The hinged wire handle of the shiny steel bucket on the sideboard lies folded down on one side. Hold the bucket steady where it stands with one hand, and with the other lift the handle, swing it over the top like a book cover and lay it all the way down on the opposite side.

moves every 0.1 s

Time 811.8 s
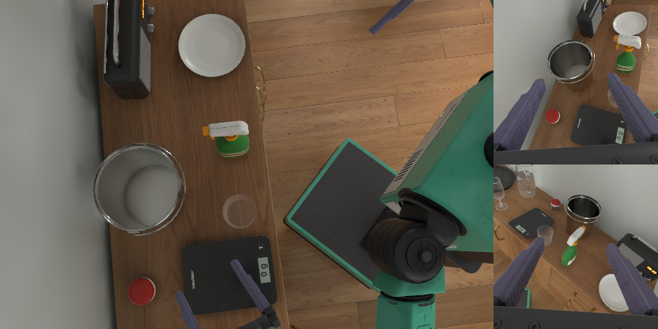C581 R542666340431548446434488574080e622697384 L485669235454564562586515548080e560683183

R501499500500500500460 L501499500500500500464
R498503495502499501460 L500503501498501502500
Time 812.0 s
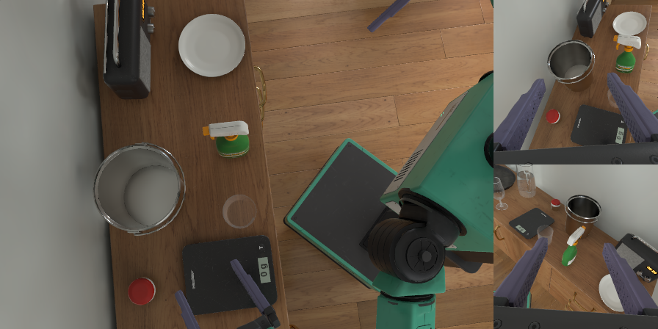C581 R542666340431548446434488574056e622697384 L485669235454564562586516548068e559683183

R492509488506498503461 L499509503495504504500
R486515480509497505500 L498515506493505506500
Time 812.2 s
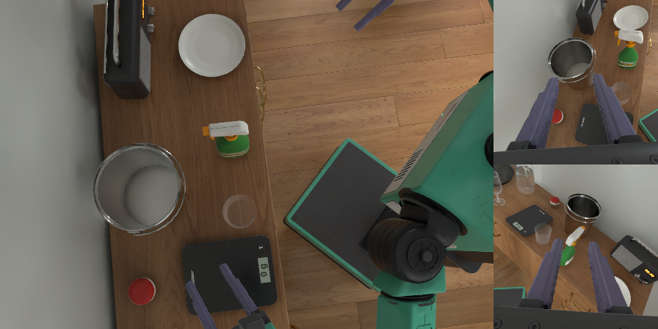C581 R539669337431549447433482572032e620697384 L485671236454565561587521544044e560684183

R480519474509497505500 L496520509492505506500
R478522471509497505500 L495523510491505506500
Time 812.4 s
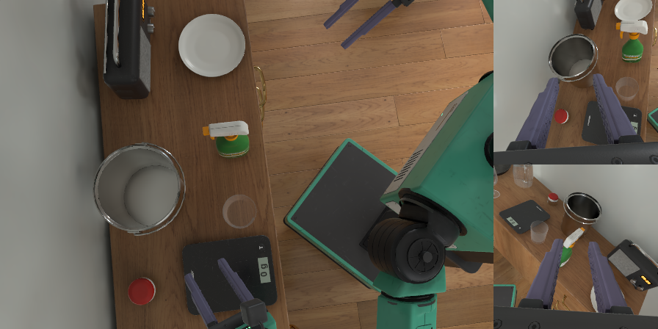C581 R534674330430550449432474568032e617698383 L484676238453567558588528539044e560685183

R477524470509497505500 L495523511492505506500
R477524470509497505500 L495523511492505506500
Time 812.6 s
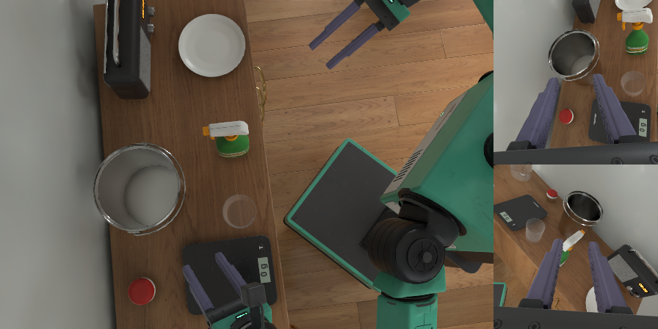C581 R529679324430551451431467565032e613700382 L482682241452568556588534534044e561686183

R477525470509497505500 L495523510492506506500
R477526471509498505500 L496523510492506506500
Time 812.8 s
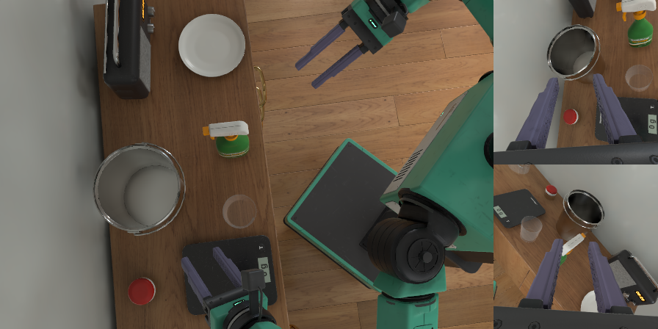C581 R524685317429552453431461561032e609701381 L480687243452569554588540527044e562686183

R477526472509498505500 L496523510492505507500
R478527473509497505500 L495523510492505507500e500505501
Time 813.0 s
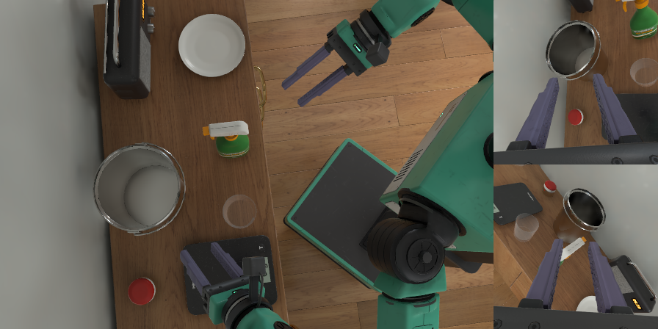C581 R518691311428553455431454557032e604702379 L479693245450570551586546521044e562687183

R477529474509497505500 L495522510492505506500
R476530475509497505500 L495522511492505506500
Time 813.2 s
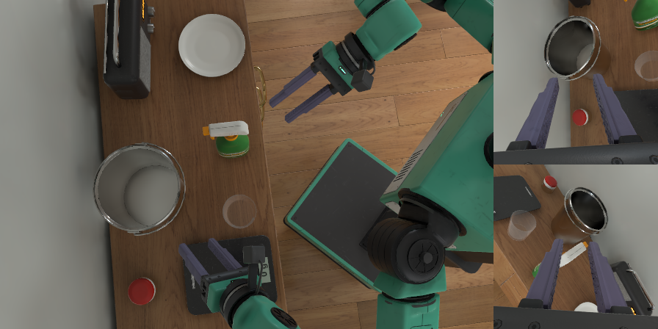C581 R513698305427553457432448551032e599703376 L478698247449571549585551515044e562688183

R476531475509497505500 L496523511492505506500
R477533476509497505500 L496523511492505506500
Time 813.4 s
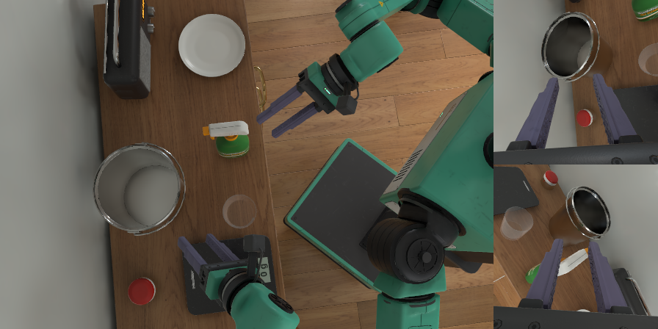C581 R507705300426554459433442546032e595705373 L476703250448572546583555508044e562688183

R477534478509498505500 L495522511492505506500
R476535479509498505500 L495522511492506506500
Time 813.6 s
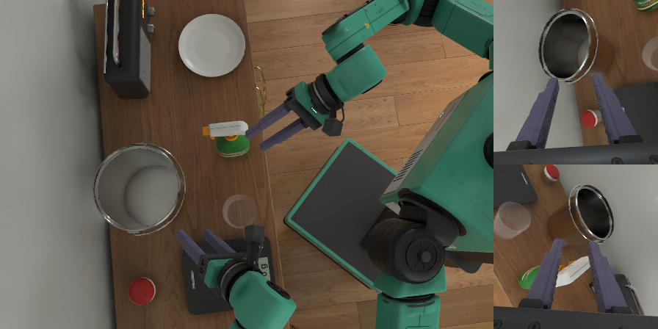C581 R502712295425554461434437541032e591707370 L475708252447572544581559501044e561687183

R476536479509497504500 L495522510492506506500e495500499
R476537480509497504500 L496523510492505506500e492501501
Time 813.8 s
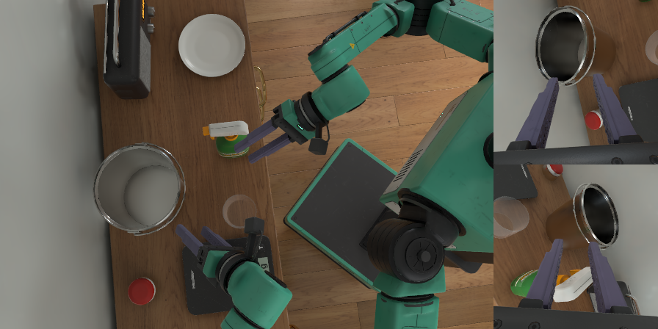C581 R496720290424554463435432534032e587709366 L473714254445573542578562494044e559687183

R476538481509497505500 L496523511492505507500
R476539481509497505500 L495522511492505507500
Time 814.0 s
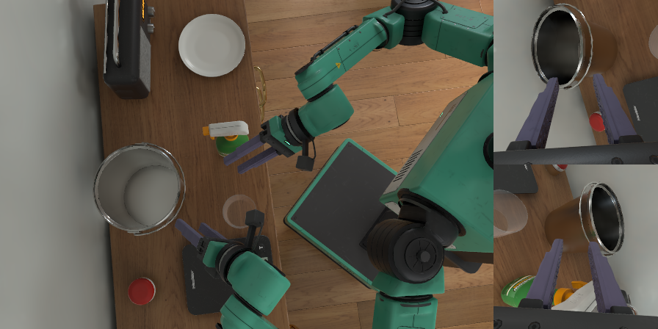C581 R491729285423554465437428528032e584710361 L472719257443572540574566487044e558686183

R476540481509497505500 L495522511492505506500
R476538483509497505500 L495521510492505506500
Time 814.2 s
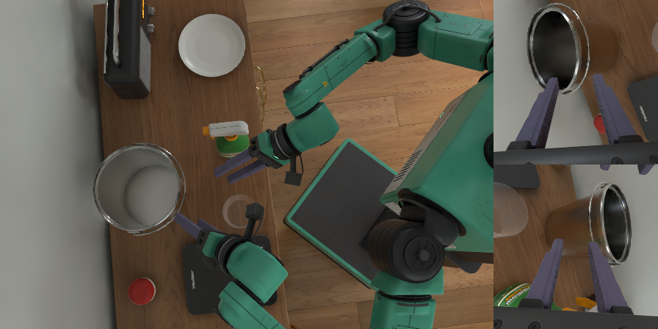C581 R485738281422553467439424522032e581712356 L470724259441572537571568480044e555685183

R478536484509498505500 L496520509492505506500
R483530487509498505500 L497515508492505506500
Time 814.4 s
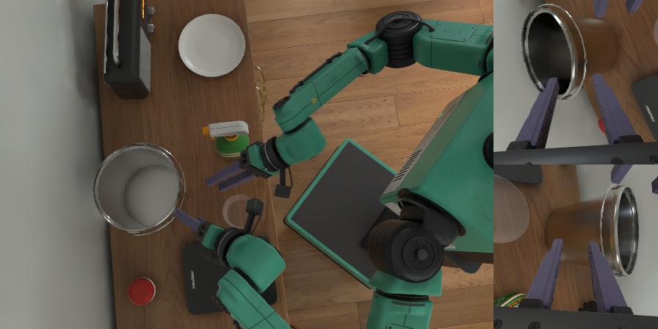C581 R480745278421553469441420515032e578713350 L469729261440572535567569473044e551684184

R488522491509497505500 L498511506492505506500
R493512496507498503500 L500506504495504505500
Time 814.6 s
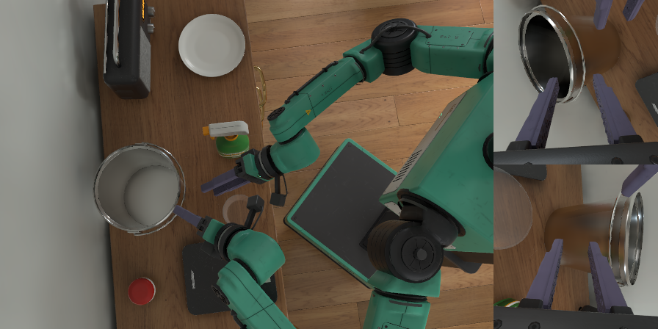C581 R478750276420552471444418508032e576714347 L468731262438571534563571467044e549683184

R498504500 L501501501498502502500
R501500501501500501500
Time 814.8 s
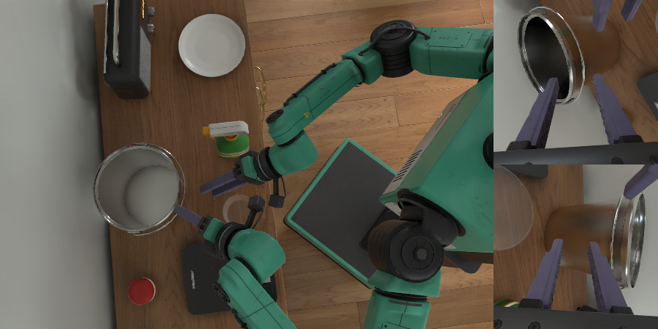C581 R477750276420552471444417507032e576713346 L468731262438571534562571466044e548683184

hold
hold
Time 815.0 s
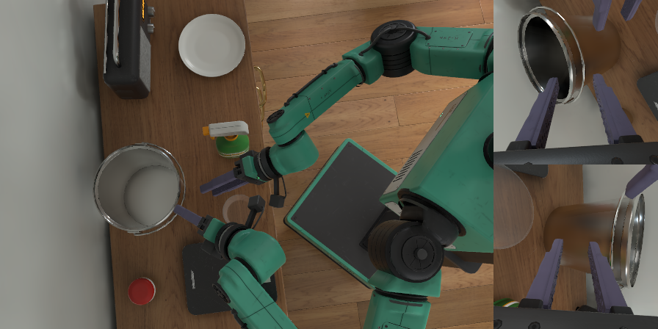C581 R477750276419552471445417507032e576714346 L468731262438571534562571466044e548683184

hold
hold
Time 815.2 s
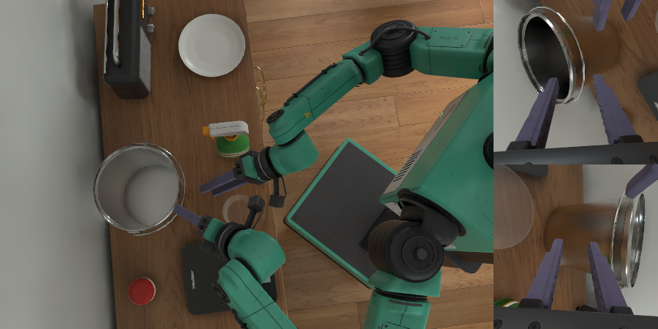C581 R477750276419552471445417507032e576714346 L468731262438571534562571466044e548683184

L502499501
R502498500 L503498501
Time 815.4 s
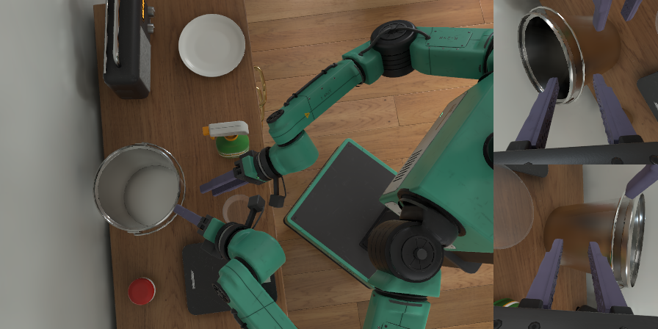C581 R477750276419552471444417507032e576714346 L468731262438571534562571466044e548683184

hold
L502499500
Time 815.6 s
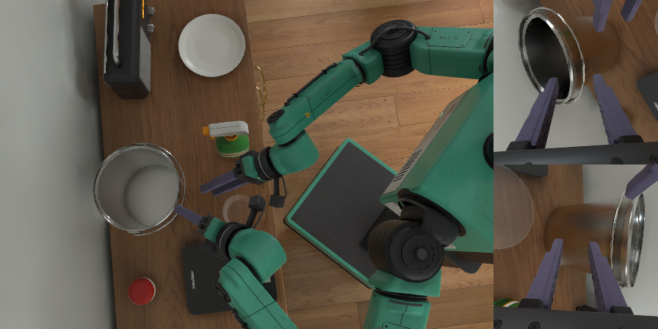C581 R477750276419552471444417507032e576714346 L469731262438571534562571466044e549683184

hold
hold
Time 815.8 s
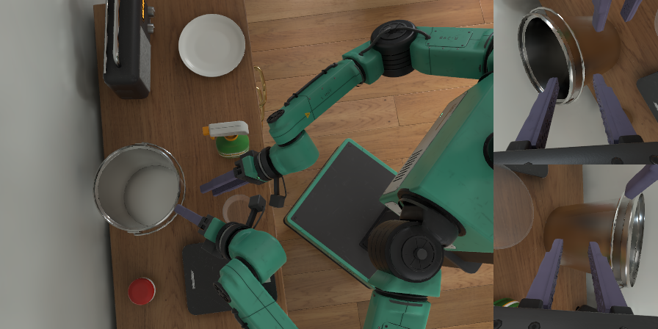C581 R477750276419552471444417507032e576714346 L469731262438571534562571466044e549683184

R495502498 L498502501
R489506497 L496504502499500500500
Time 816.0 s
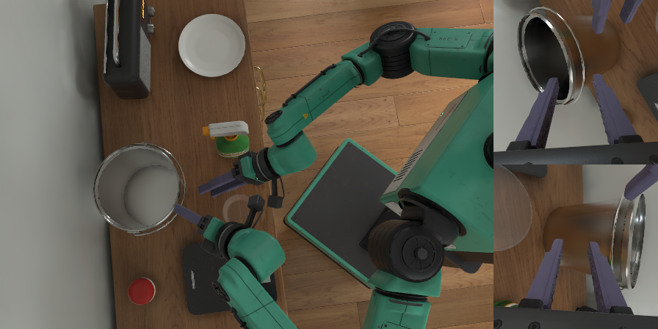C581 R475751275419552471444417507032e575713345 L468732263438571533562571465044e548682184

R485508496499499501500 L494506502e491504503
R484508496 L493506502499500501500e491502503
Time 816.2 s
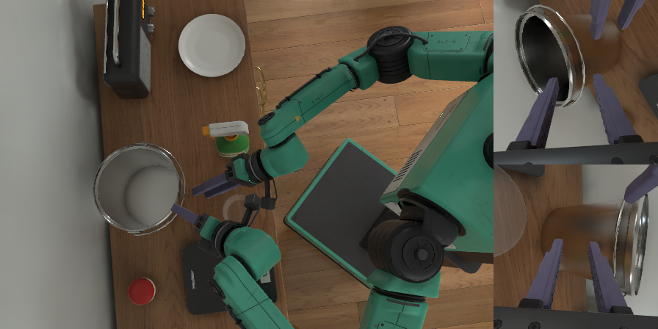C581 R472753274419551470445417507032e574713342 L466733263438571533562570465044e546683185

R484506496 L494505503e491501503
R486505497 L496504502e493498502
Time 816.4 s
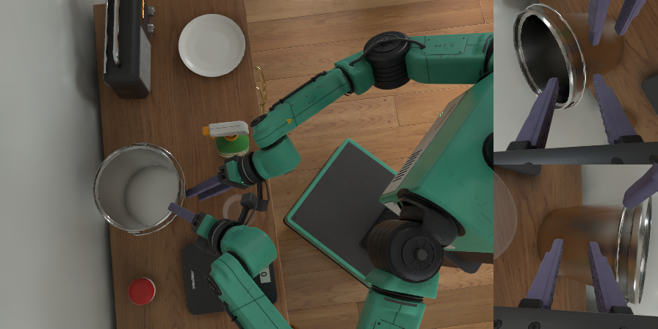C581 R468755273419551470445417507032e572711338 L464735264437571533561571465044e544683185

R491502499 L498502501e495498502
R496499500 L499501501e496500502
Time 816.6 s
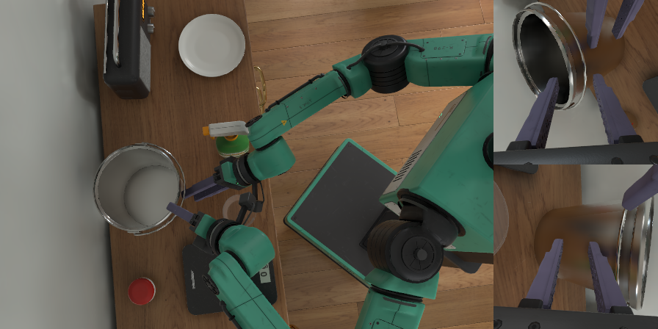C581 R466755273419551470445417507032e570710336 L464735264437571533561571465044e543683186

hold
R500499501
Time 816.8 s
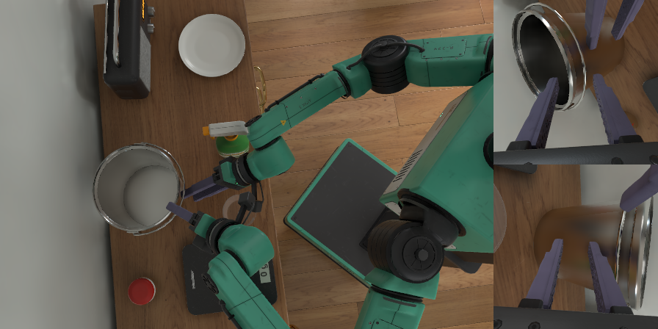C581 R466755273419551470445417507032e570710336 L464735264437571533561571465044e543683186

hold
hold
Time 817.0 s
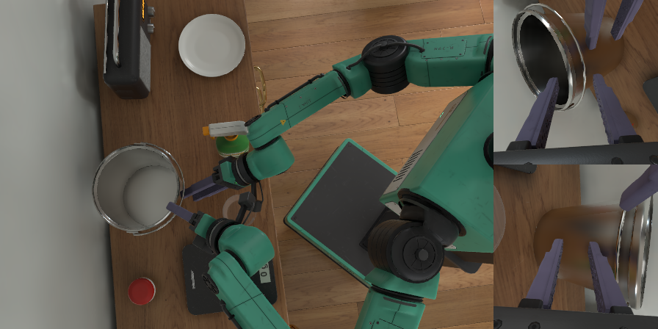C581 R465755273419551470445417507032e570710335 L464735264437571533561571465044e543683186

L493508504
L485516508
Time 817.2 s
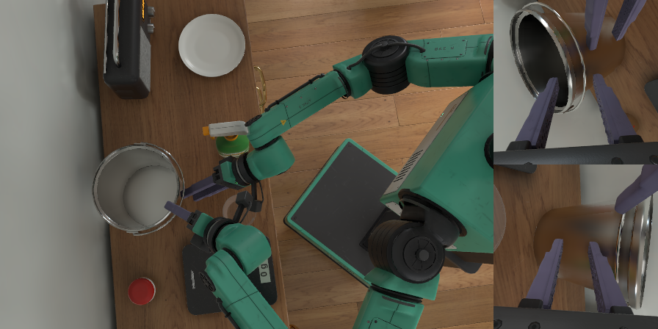C581 R466755273419551470445417507032e570710335 L462737264437571533561571465044e541683187

L484516509
L489511506
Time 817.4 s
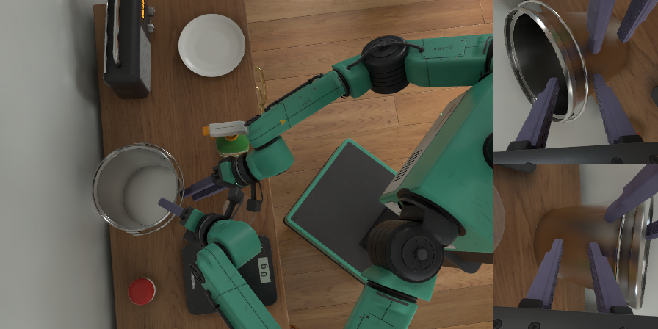C581 R465755273419551470445417507032e570710335 L458742267437571533561570464044e536682189

L496501503500499500500
L500492500
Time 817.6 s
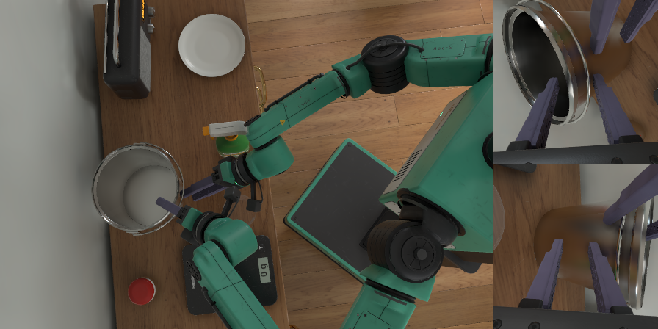C581 R465755273419551470445417507032e570710335 L457741267437571532562570465044e534682190

L501487500501498500500
L501486500503497499500
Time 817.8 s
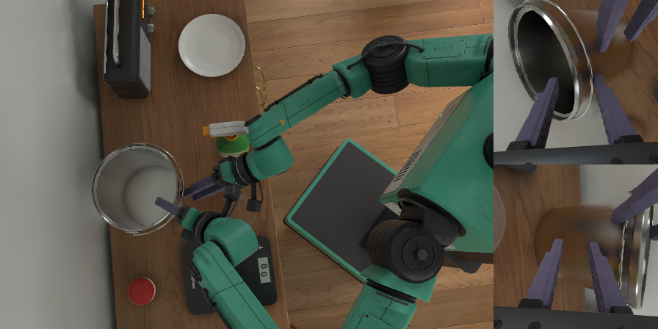C581 R465755273419551470445417507032e570710335 L457739267437571532563571467044e534682189

R501499500 L500486499503497498500
L500486499503496498500
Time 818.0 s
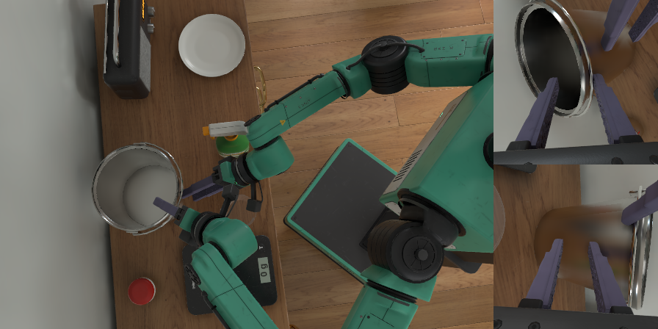C581 R465755273419551470445417507032e570710335 L457736267438571532565570470044e535682189

L500486499504496499500
L499486499504496499500
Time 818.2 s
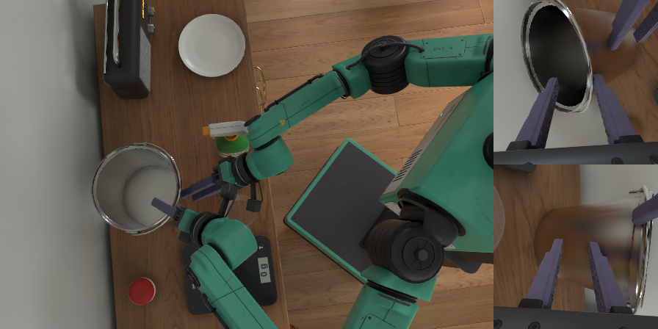C581 R465755273419551470445417507032e570710335 L456733266437571532566570474044e536682189

L498488499503497498500
R501499500 L498490500502498497496
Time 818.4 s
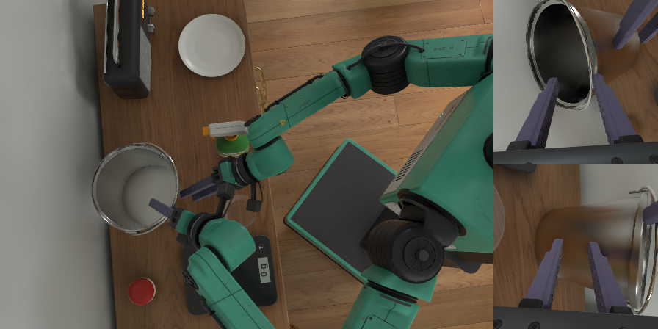C581 R465755273419551470445417507032e570710335 L456731266438572532568569477044e536682189

L497491500503498497500
L497491500503497497489
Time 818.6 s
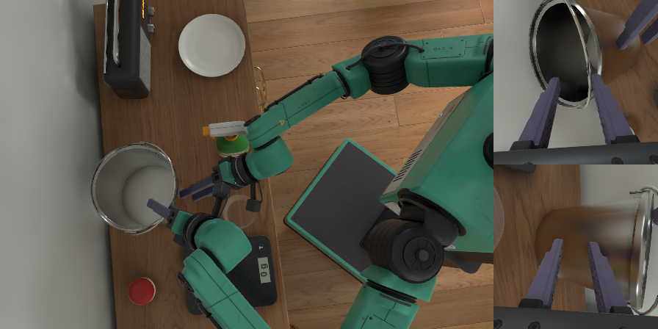C581 R465755273419551470445417507032e570710335 L455729266439572533571568480033e535682189

L495490499504496495500
L495489499505495493500
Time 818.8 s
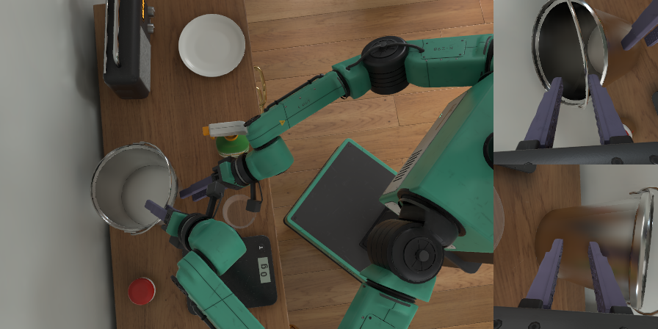C581 R465755273419551470445417507032e570710335 L453727266442574533574565485033e534681189

L497492499
L500496500501499498500
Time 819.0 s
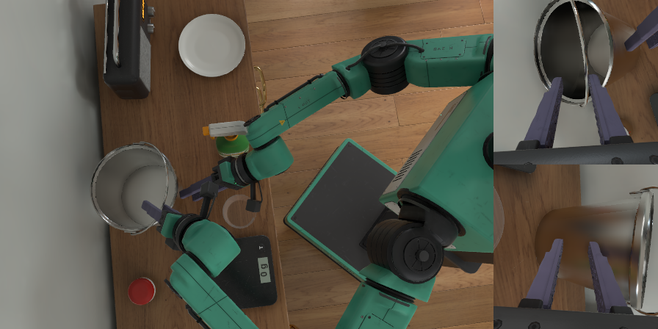C581 R465755273419551470445417507032e570710335 L453726265443575533576563487033e533681190

L501498500
hold
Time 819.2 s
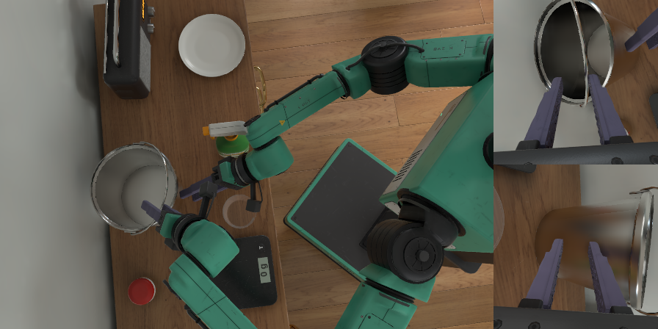C581 R465755273419551470445417507032e570710335 L453726266444575534577563487033e533681190

L501499500500500501500
hold
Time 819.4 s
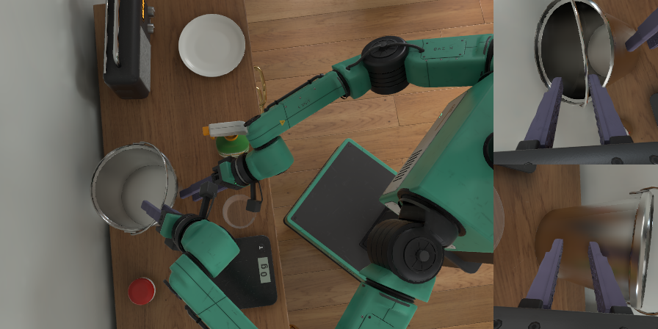C581 R465755273419551470445417507032e570710335 L453726266443575534576563487033e533681190

R505496500 L502500499500500500489
R510490500500499499500 L503502498500501500500
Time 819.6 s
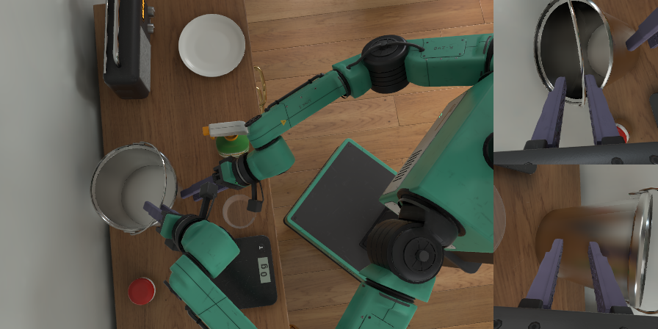C581 R466754273419551470445417507032e570710336 L453726265443575534576563487022e533681190

R513480502500499498500 L505503499500501501486
R513469503500499497500 L506503499e504504498
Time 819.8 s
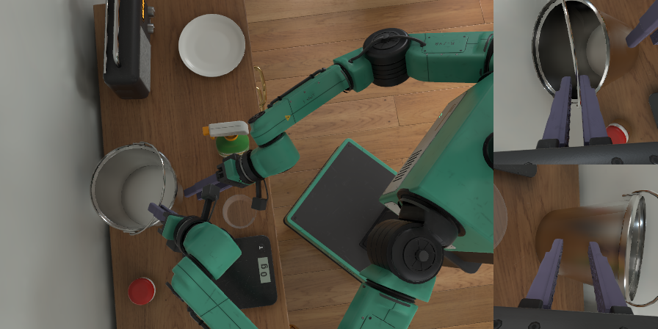C581 R468751274420552470444418507032e571709339 L453727265443575534576564487010e534681189

R509462504500498497500 L505502499e502505500
R502461504500498497500 L503500500
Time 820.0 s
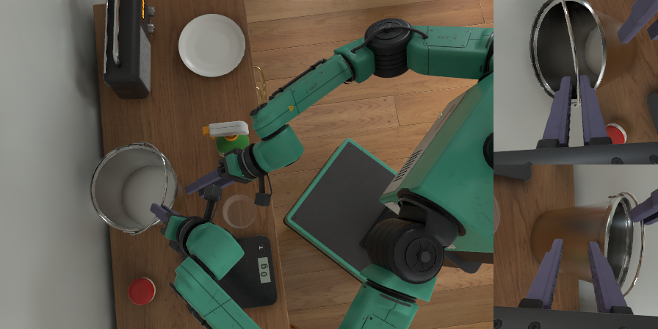C581 R470741275422554468441419506032e570707343 L454728265443575534576564487010e535683189

R492469504500498497500
R482484503
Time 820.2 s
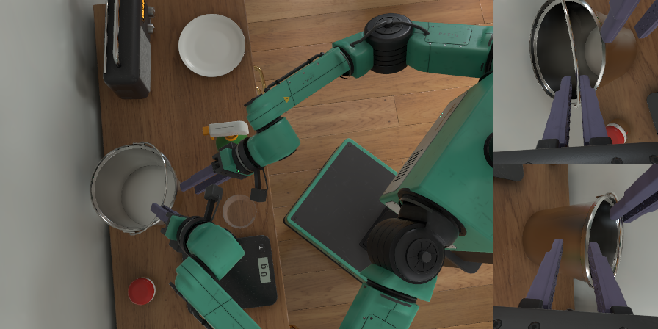C581 R467735276424556467439421505032e569703343 L454728265443575534576564487010e535683189

R480497501500499499500
R486506498
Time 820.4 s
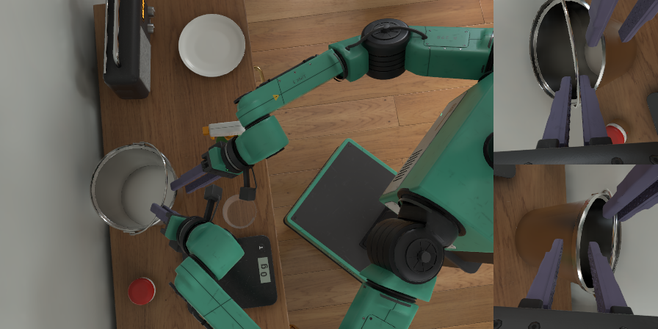C581 R463736276425557467438421505032e567701340 L454728265443575534576564487010e535683189

R491507497
R495505498
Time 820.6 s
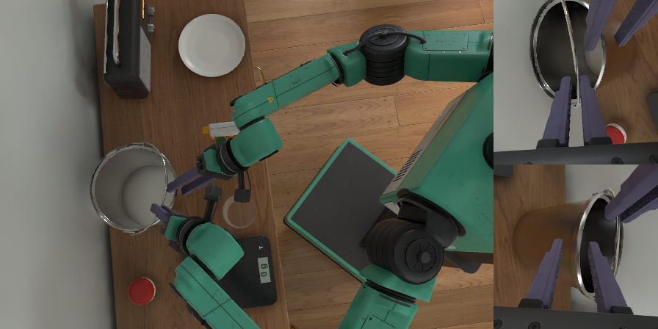C581 R461738275425557467439421504032e566701337 L454728265443575534576564487010e535683189

R499502499500500501477
R501500499 L501500501
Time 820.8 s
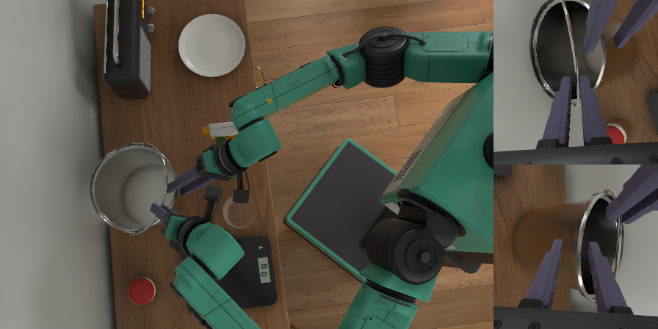C581 R460738275424556467439421504032e566701336 L454728265443575534576564487010e535683189

L500501501
R501499500
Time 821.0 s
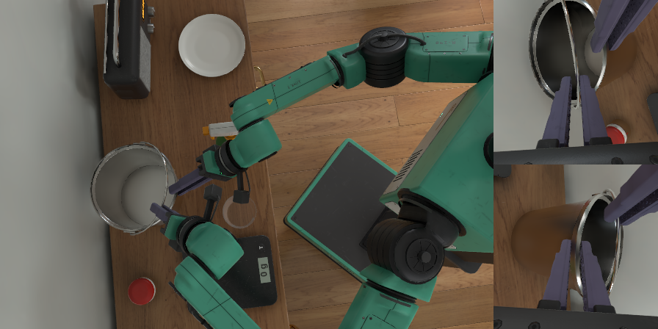C581 R461738274424556467439421505011e566701335 L454728265443575534576564487010e535683189

hold
hold
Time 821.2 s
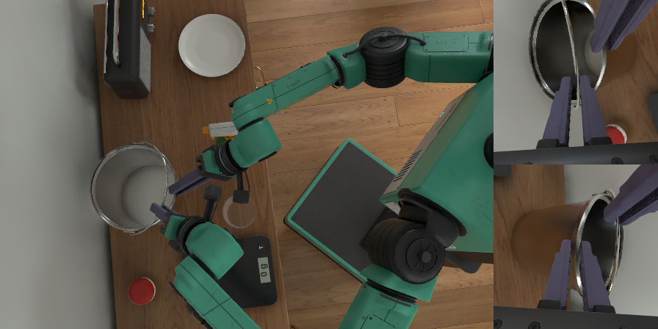C581 R460738274424556467439421505011e566701335 L454728265443575534576564487010e535682189

R501500500500500500497
R502500501500500500497
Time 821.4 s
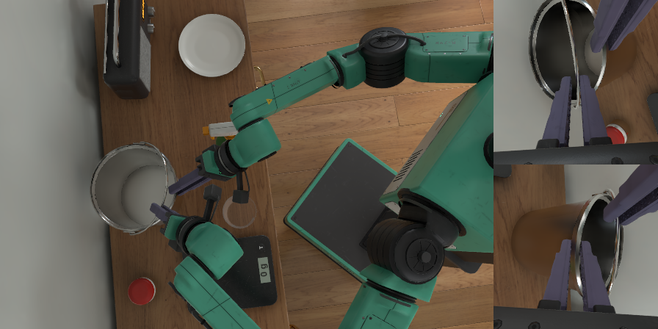C581 R460738274425557467439421505011e566700335 L454728265443575534576564487010e535682189

R502500501500500501497
hold
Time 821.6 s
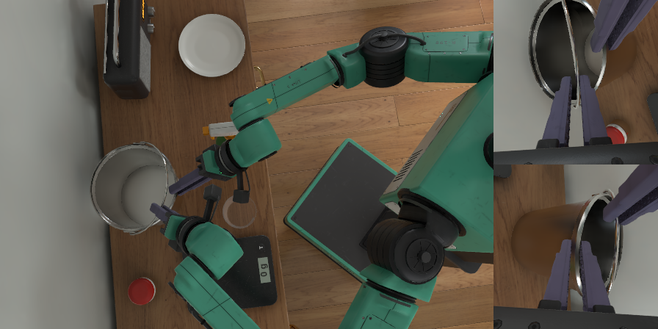C581 R460738274424556467439421505011e566701335 L454728265443575534576564487010e535683189

R501501500
hold
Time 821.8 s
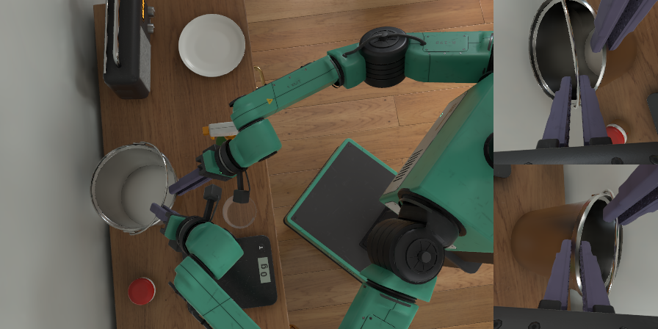C581 R460738274424556467439421505011e566701335 L454728265443575534576564487010e535683189

hold
L490493499503497495500
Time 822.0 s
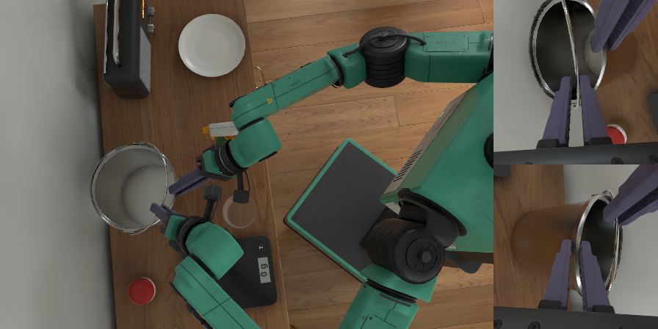C581 R460738274424556467439421505011e566701335 L454728265444575534577563487010e535682189

L478488498507493490500
L474489499509491488500
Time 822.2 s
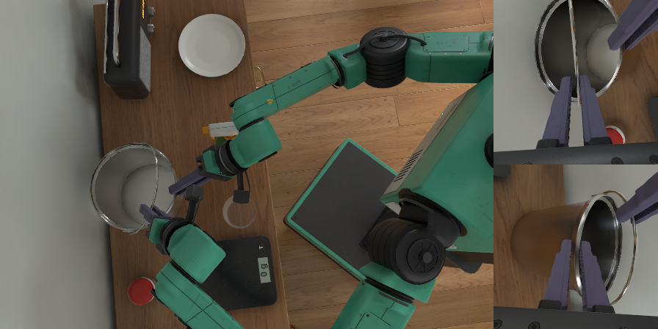C581 R460738274424556467439421505011e566701335 L448725264448578536582556496010e531681191

L475493499509490488500
L478495498509489489500
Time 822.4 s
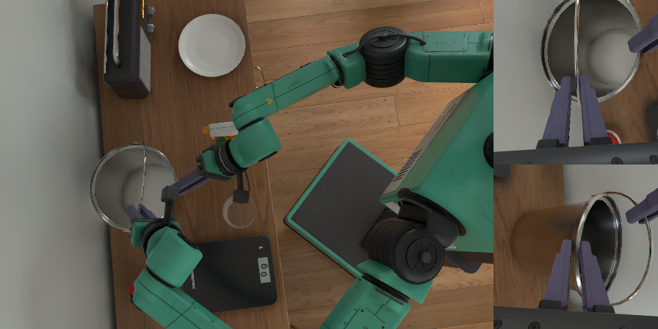C581 R460738274424556467439421505011e566701335 L442724264453580537587548506010e526680194

L479496498509489490500
L480498497509489490500
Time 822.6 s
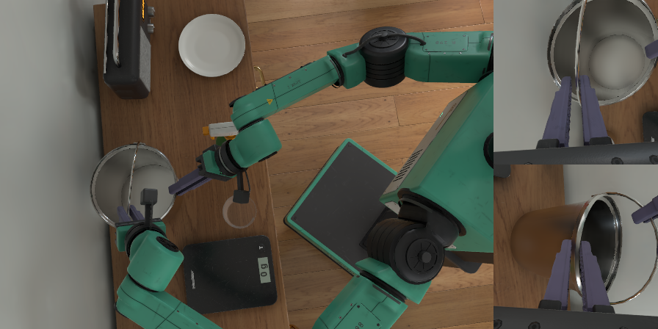C581 R460738274424556467439421505011e566701335 L437724264457581539590540517010e523679197

L481501497508488489500
L483505498508488489500
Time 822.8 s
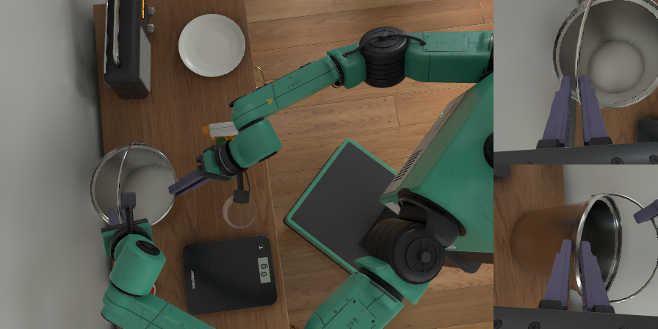C581 R460738274424556467439421505011e566701335 L433724263460582540591530527010e519678200

L485507499508489490500
L487508499508489490500
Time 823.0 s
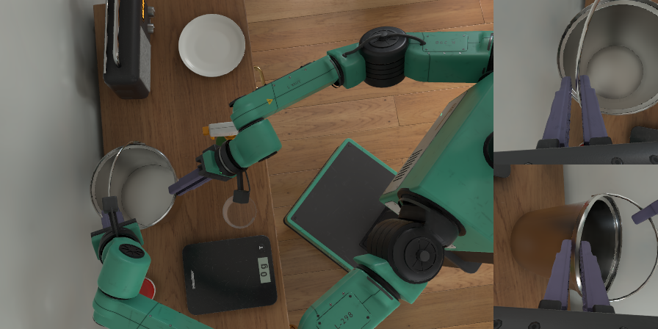C581 R460738274424556467439421505011e566701335 L430726263464583542591521536010e516677203

L489509500508489490506
L493508501506491492500
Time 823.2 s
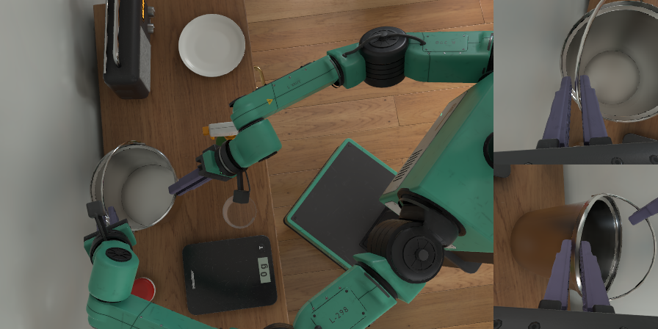C581 R460738274424556467439421505011e566701335 L427729263467583544589512544016e514677206

L497506501504494494514
L500505501503495495500
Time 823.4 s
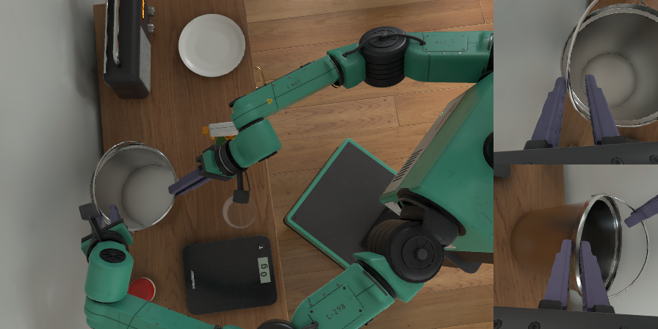C581 R460738274424556467439421505011e566701336 L427730263469583545587506548025e513677207

L500505502503495495509
L501506502503495495500
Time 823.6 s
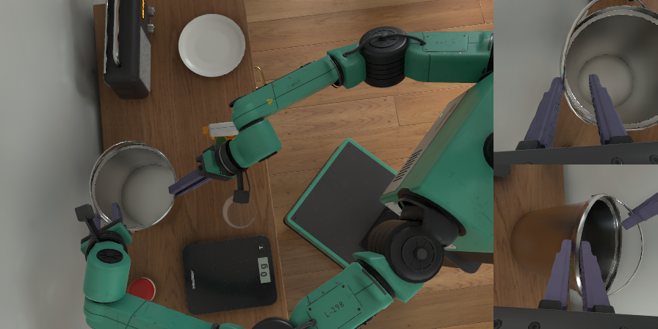C581 R460738274424556467439421505011e566701336 L426731263470584546586502552034e512678208

L500505502504495496508
L502505502504495495500
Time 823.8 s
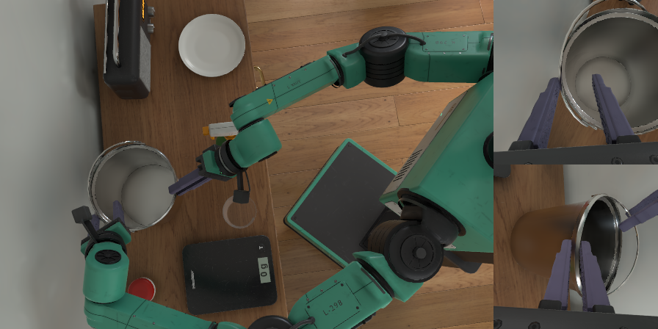C581 R460738274424556467439421505011e566701335 L426733264471583548583497555042e511678209

L502504502503496495500
L501502501503496495500
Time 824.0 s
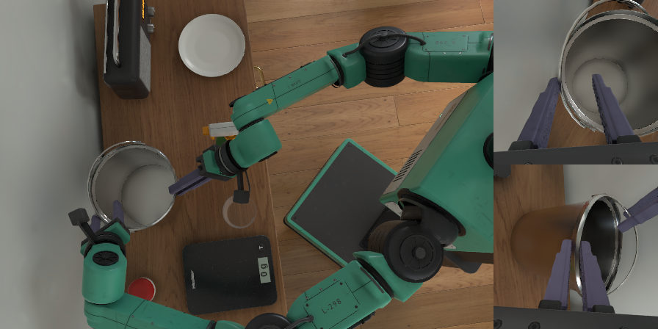C581 R460738274424556467439421505010e566701336 L426733264473583549581493558042e511678210

L499501500503496495500
L497506501503497496500
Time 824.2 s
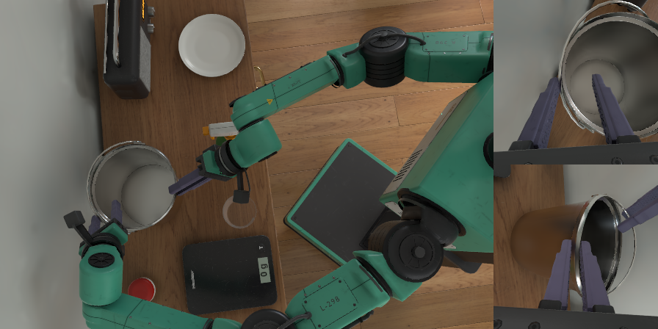C581 R460738274424556467439421505010e566701336 L425734264475583550579488560042e510679211

L496511503503497496503
L497511503502497496500
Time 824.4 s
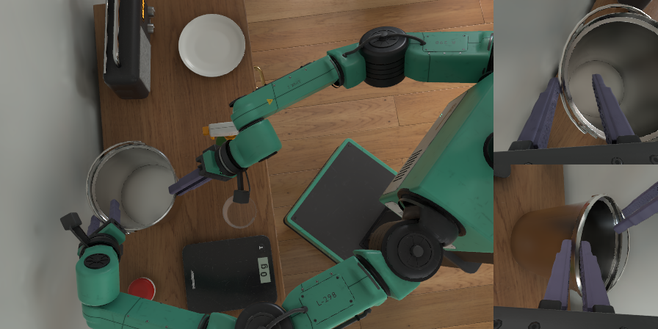C581 R460738274424556467439421505010e566701336 L424737264476583551577484561045e509680213

L498509503502496496500
L498508502502496497500
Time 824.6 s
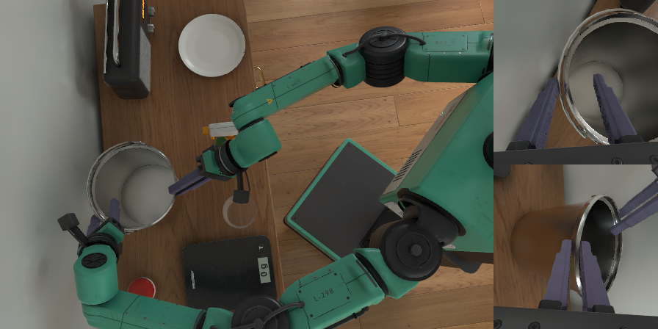C581 R460738274424556467439421505010e566701336 L424739265477583552575481563045e508681215

L499510501502496498500
L499510500501496498500
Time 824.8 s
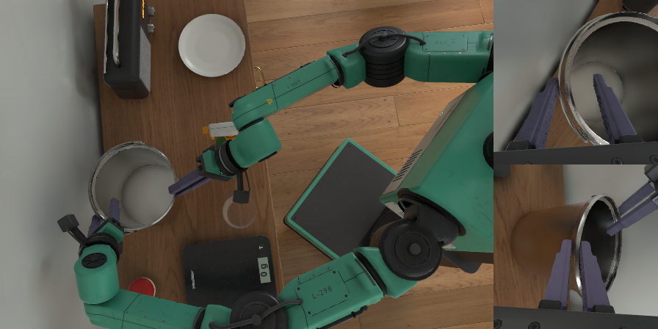C581 R460738274424556467439421505010e566701336 L423742265477582552573479565045e507682216

L499509500501496498500
L499507499
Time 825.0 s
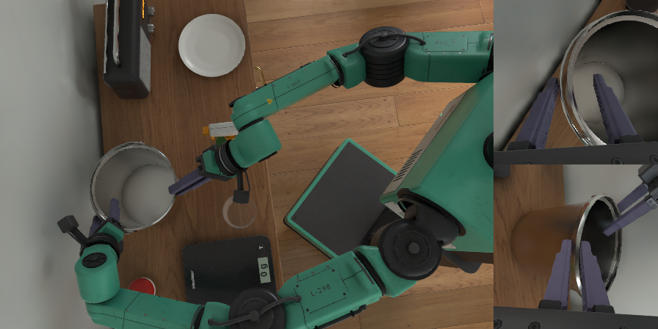C581 R460738274424556467439421505010e566701336 L423744265477582552571477567045e507683217

L498503497
L499501497
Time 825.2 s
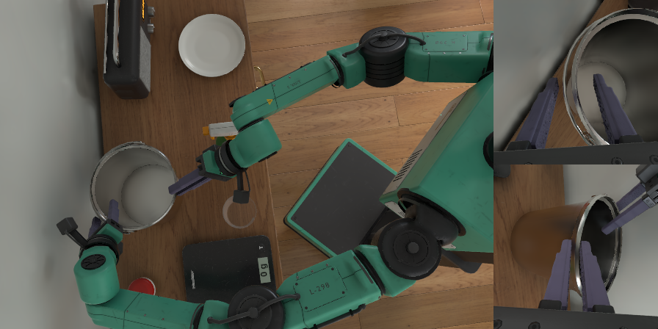C581 R460738274424556467439421505010e566701335 L422745264477582552571477567045e506684218

L500499499500500500500
hold
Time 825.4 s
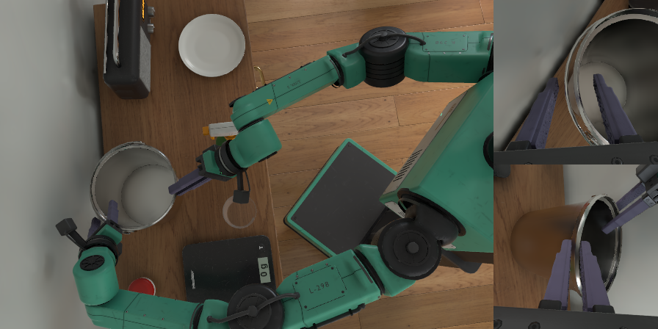C581 R460738274424556467439421505010e566701335 L422745264477582552571477567045e506684219

hold
R501499500
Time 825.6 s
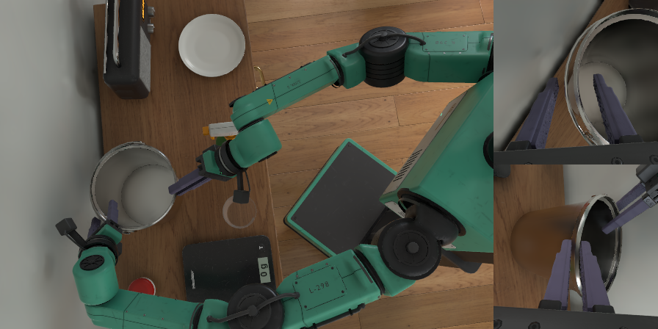C581 R460738274424556467439421505010e566701335 L422745264477582552571477567045e506684219

L502499500
hold
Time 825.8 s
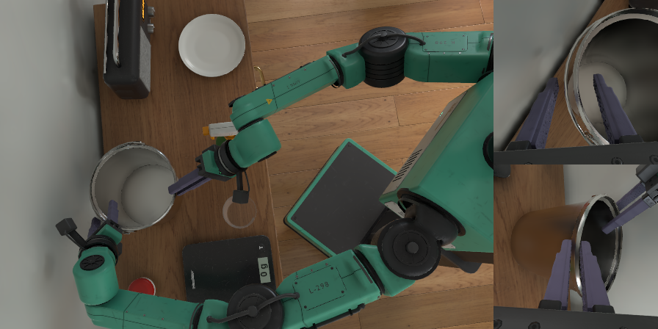C581 R460738274424556467439421505010e566700335 L422745264477582552571477567045e506684219

R502499500
R502499500500500501521
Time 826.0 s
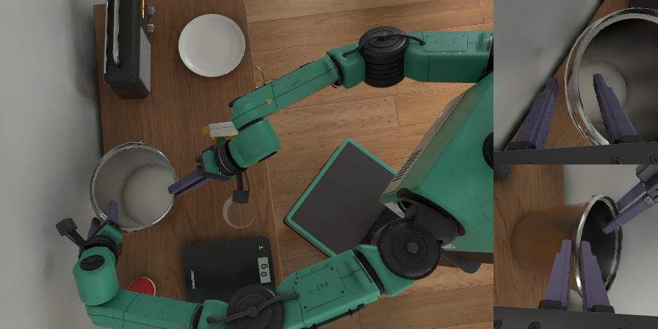C581 R460738274424556467439421505010e566700335 L422745264477582552571477567045e506684219

L503496499
L504493497
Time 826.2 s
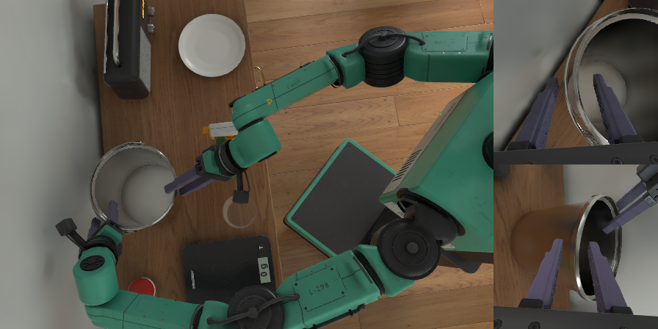C581 R460738274424556467439421505031e566701336 L422744264477582552571477567045e506683218

L505487493
L506482489
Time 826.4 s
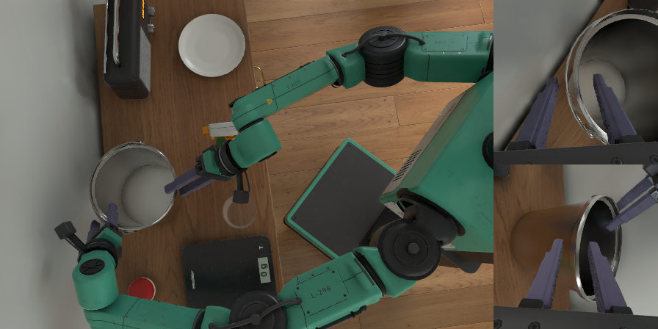C581 R460738274424556467440420505031e566701336 L422741262477582552571477567045e507682216

R503499501 L509473489
R504500502500500499500 L512465489
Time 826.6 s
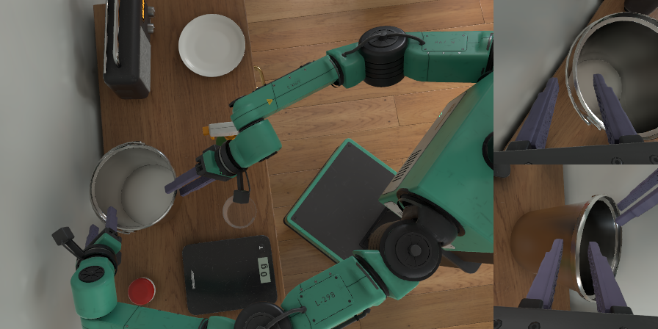C581 R460738275424556467439421505031e566701336 L424735259477582552571477567045e509680213

R509496503 L518461491
R514490505 L523461494500500499536
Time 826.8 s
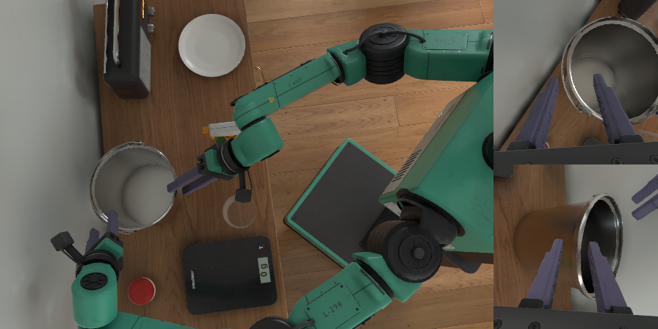C581 R462737275424556467439421505031e566701337 L428727257476582552570478567045e512678209

R522484509 L529463496
R528479512500500500540 L534468497
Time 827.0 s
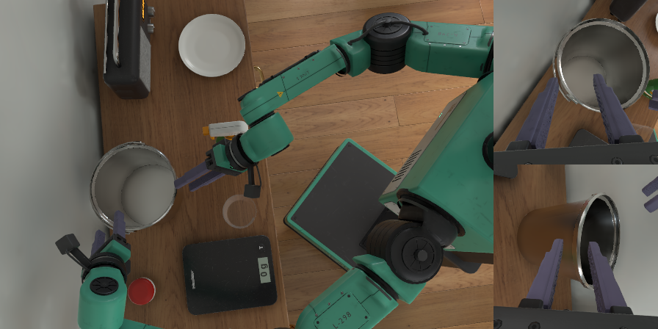C581 R467733277424556467439421505031e568701343 L434719256476582552570477568059e516677204

R530478513500500500540 L531476497
R528479511500500500540 L523484498
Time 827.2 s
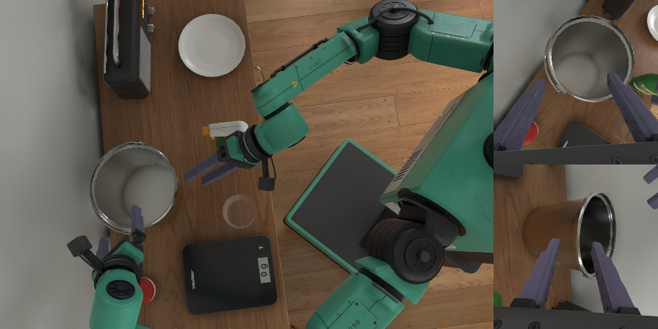C581 R474728280424556467439421505056e570700349 L440714256476582552570478568080e520678199

R522483509500500500539 L513491499
R516488507 L505497500
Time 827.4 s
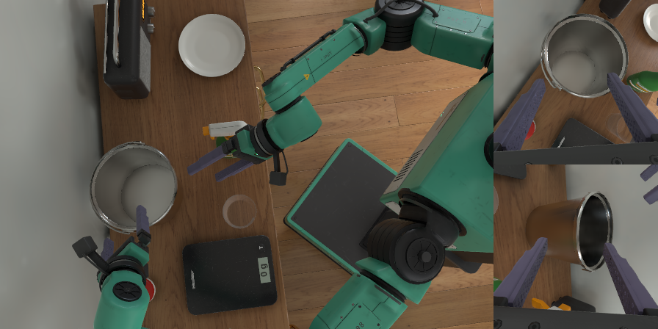C581 R478725282424556467440421505071e572700354 L442713256477582552570477567080e522678198

R510493504
hold
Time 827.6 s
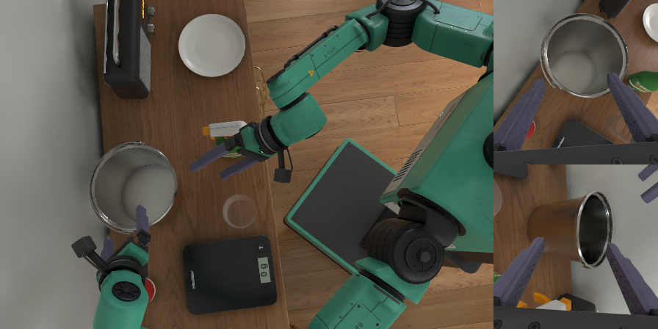C581 R479724283424556467439421505079e573699356 L442713256477582552570477567080e521678198

hold
hold
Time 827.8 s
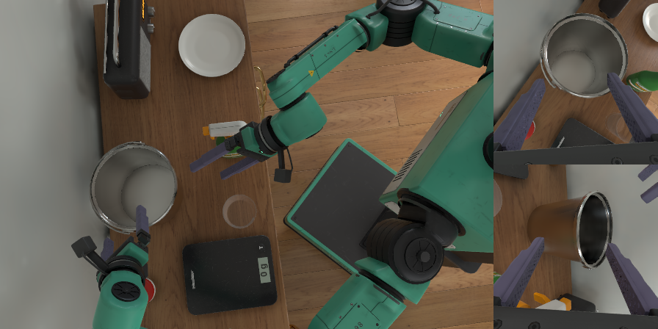C581 R479724283424556467439421505079e573699356 L442713256477582552570477567080e521678198

hold
hold
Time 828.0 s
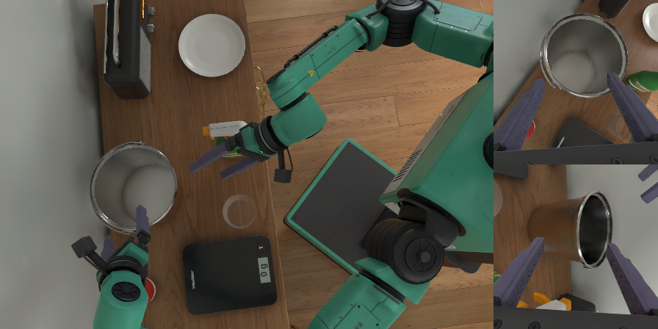C581 R479724283424556467439421505079e573699356 L442713256477582552570477567080e521678198

hold
hold
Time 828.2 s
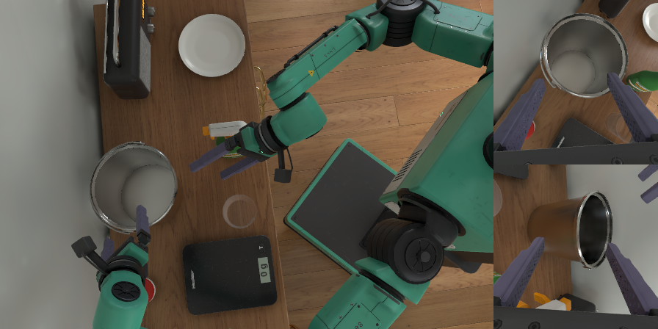C581 R479724283424556467439421505079e573699356 L442713256477582552570477567080e521678198

hold
hold
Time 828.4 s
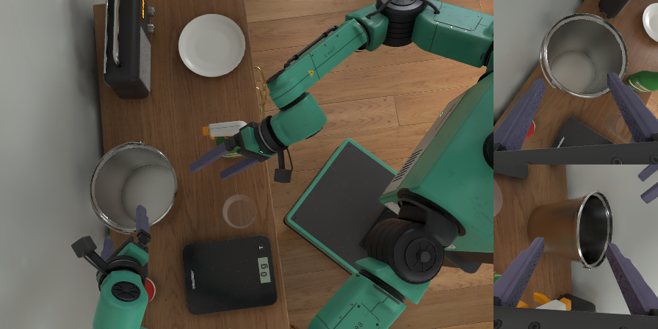C581 R479724283424556467439421505079e573699356 L442713256477582552570477567080e521678198

hold
hold
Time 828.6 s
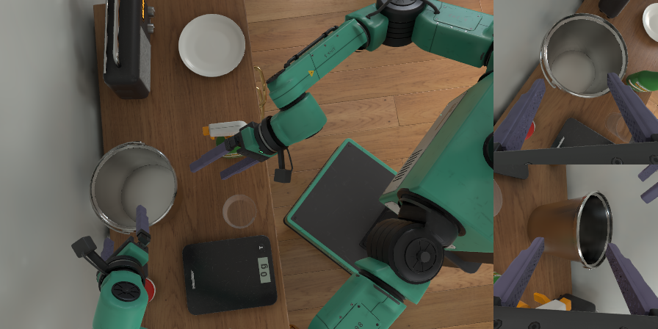C581 R479724283424556467439421505079e573699356 L442713256477582552570477567080e521678198

hold
hold
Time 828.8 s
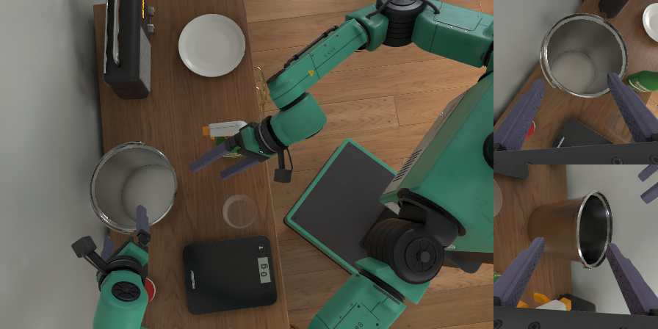C581 R479724283424556467439421505079e573699356 L442713256477582552570477567080e521678198

hold
hold
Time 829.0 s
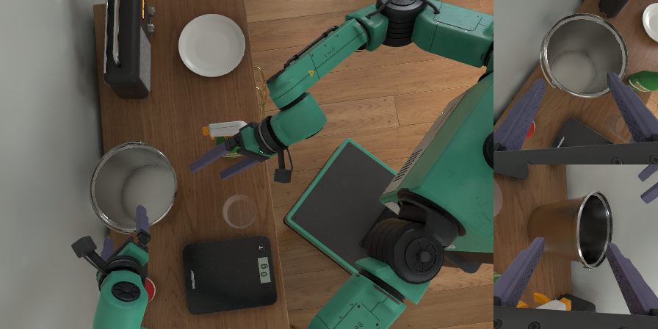C581 R479724283424556467439421505079e573699356 L442713256477582552570477567080e521678198

hold
hold
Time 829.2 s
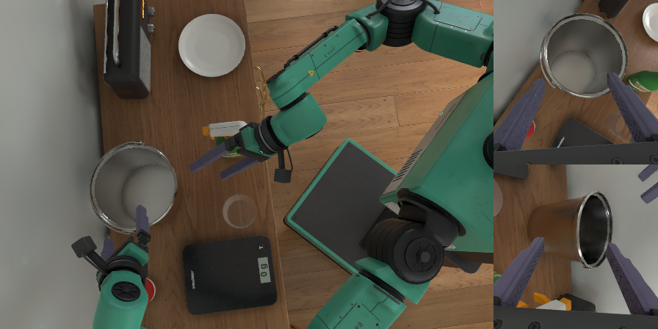C581 R479724283424556467439421505079e573699356 L442713256477582552570477567080e521678198

done
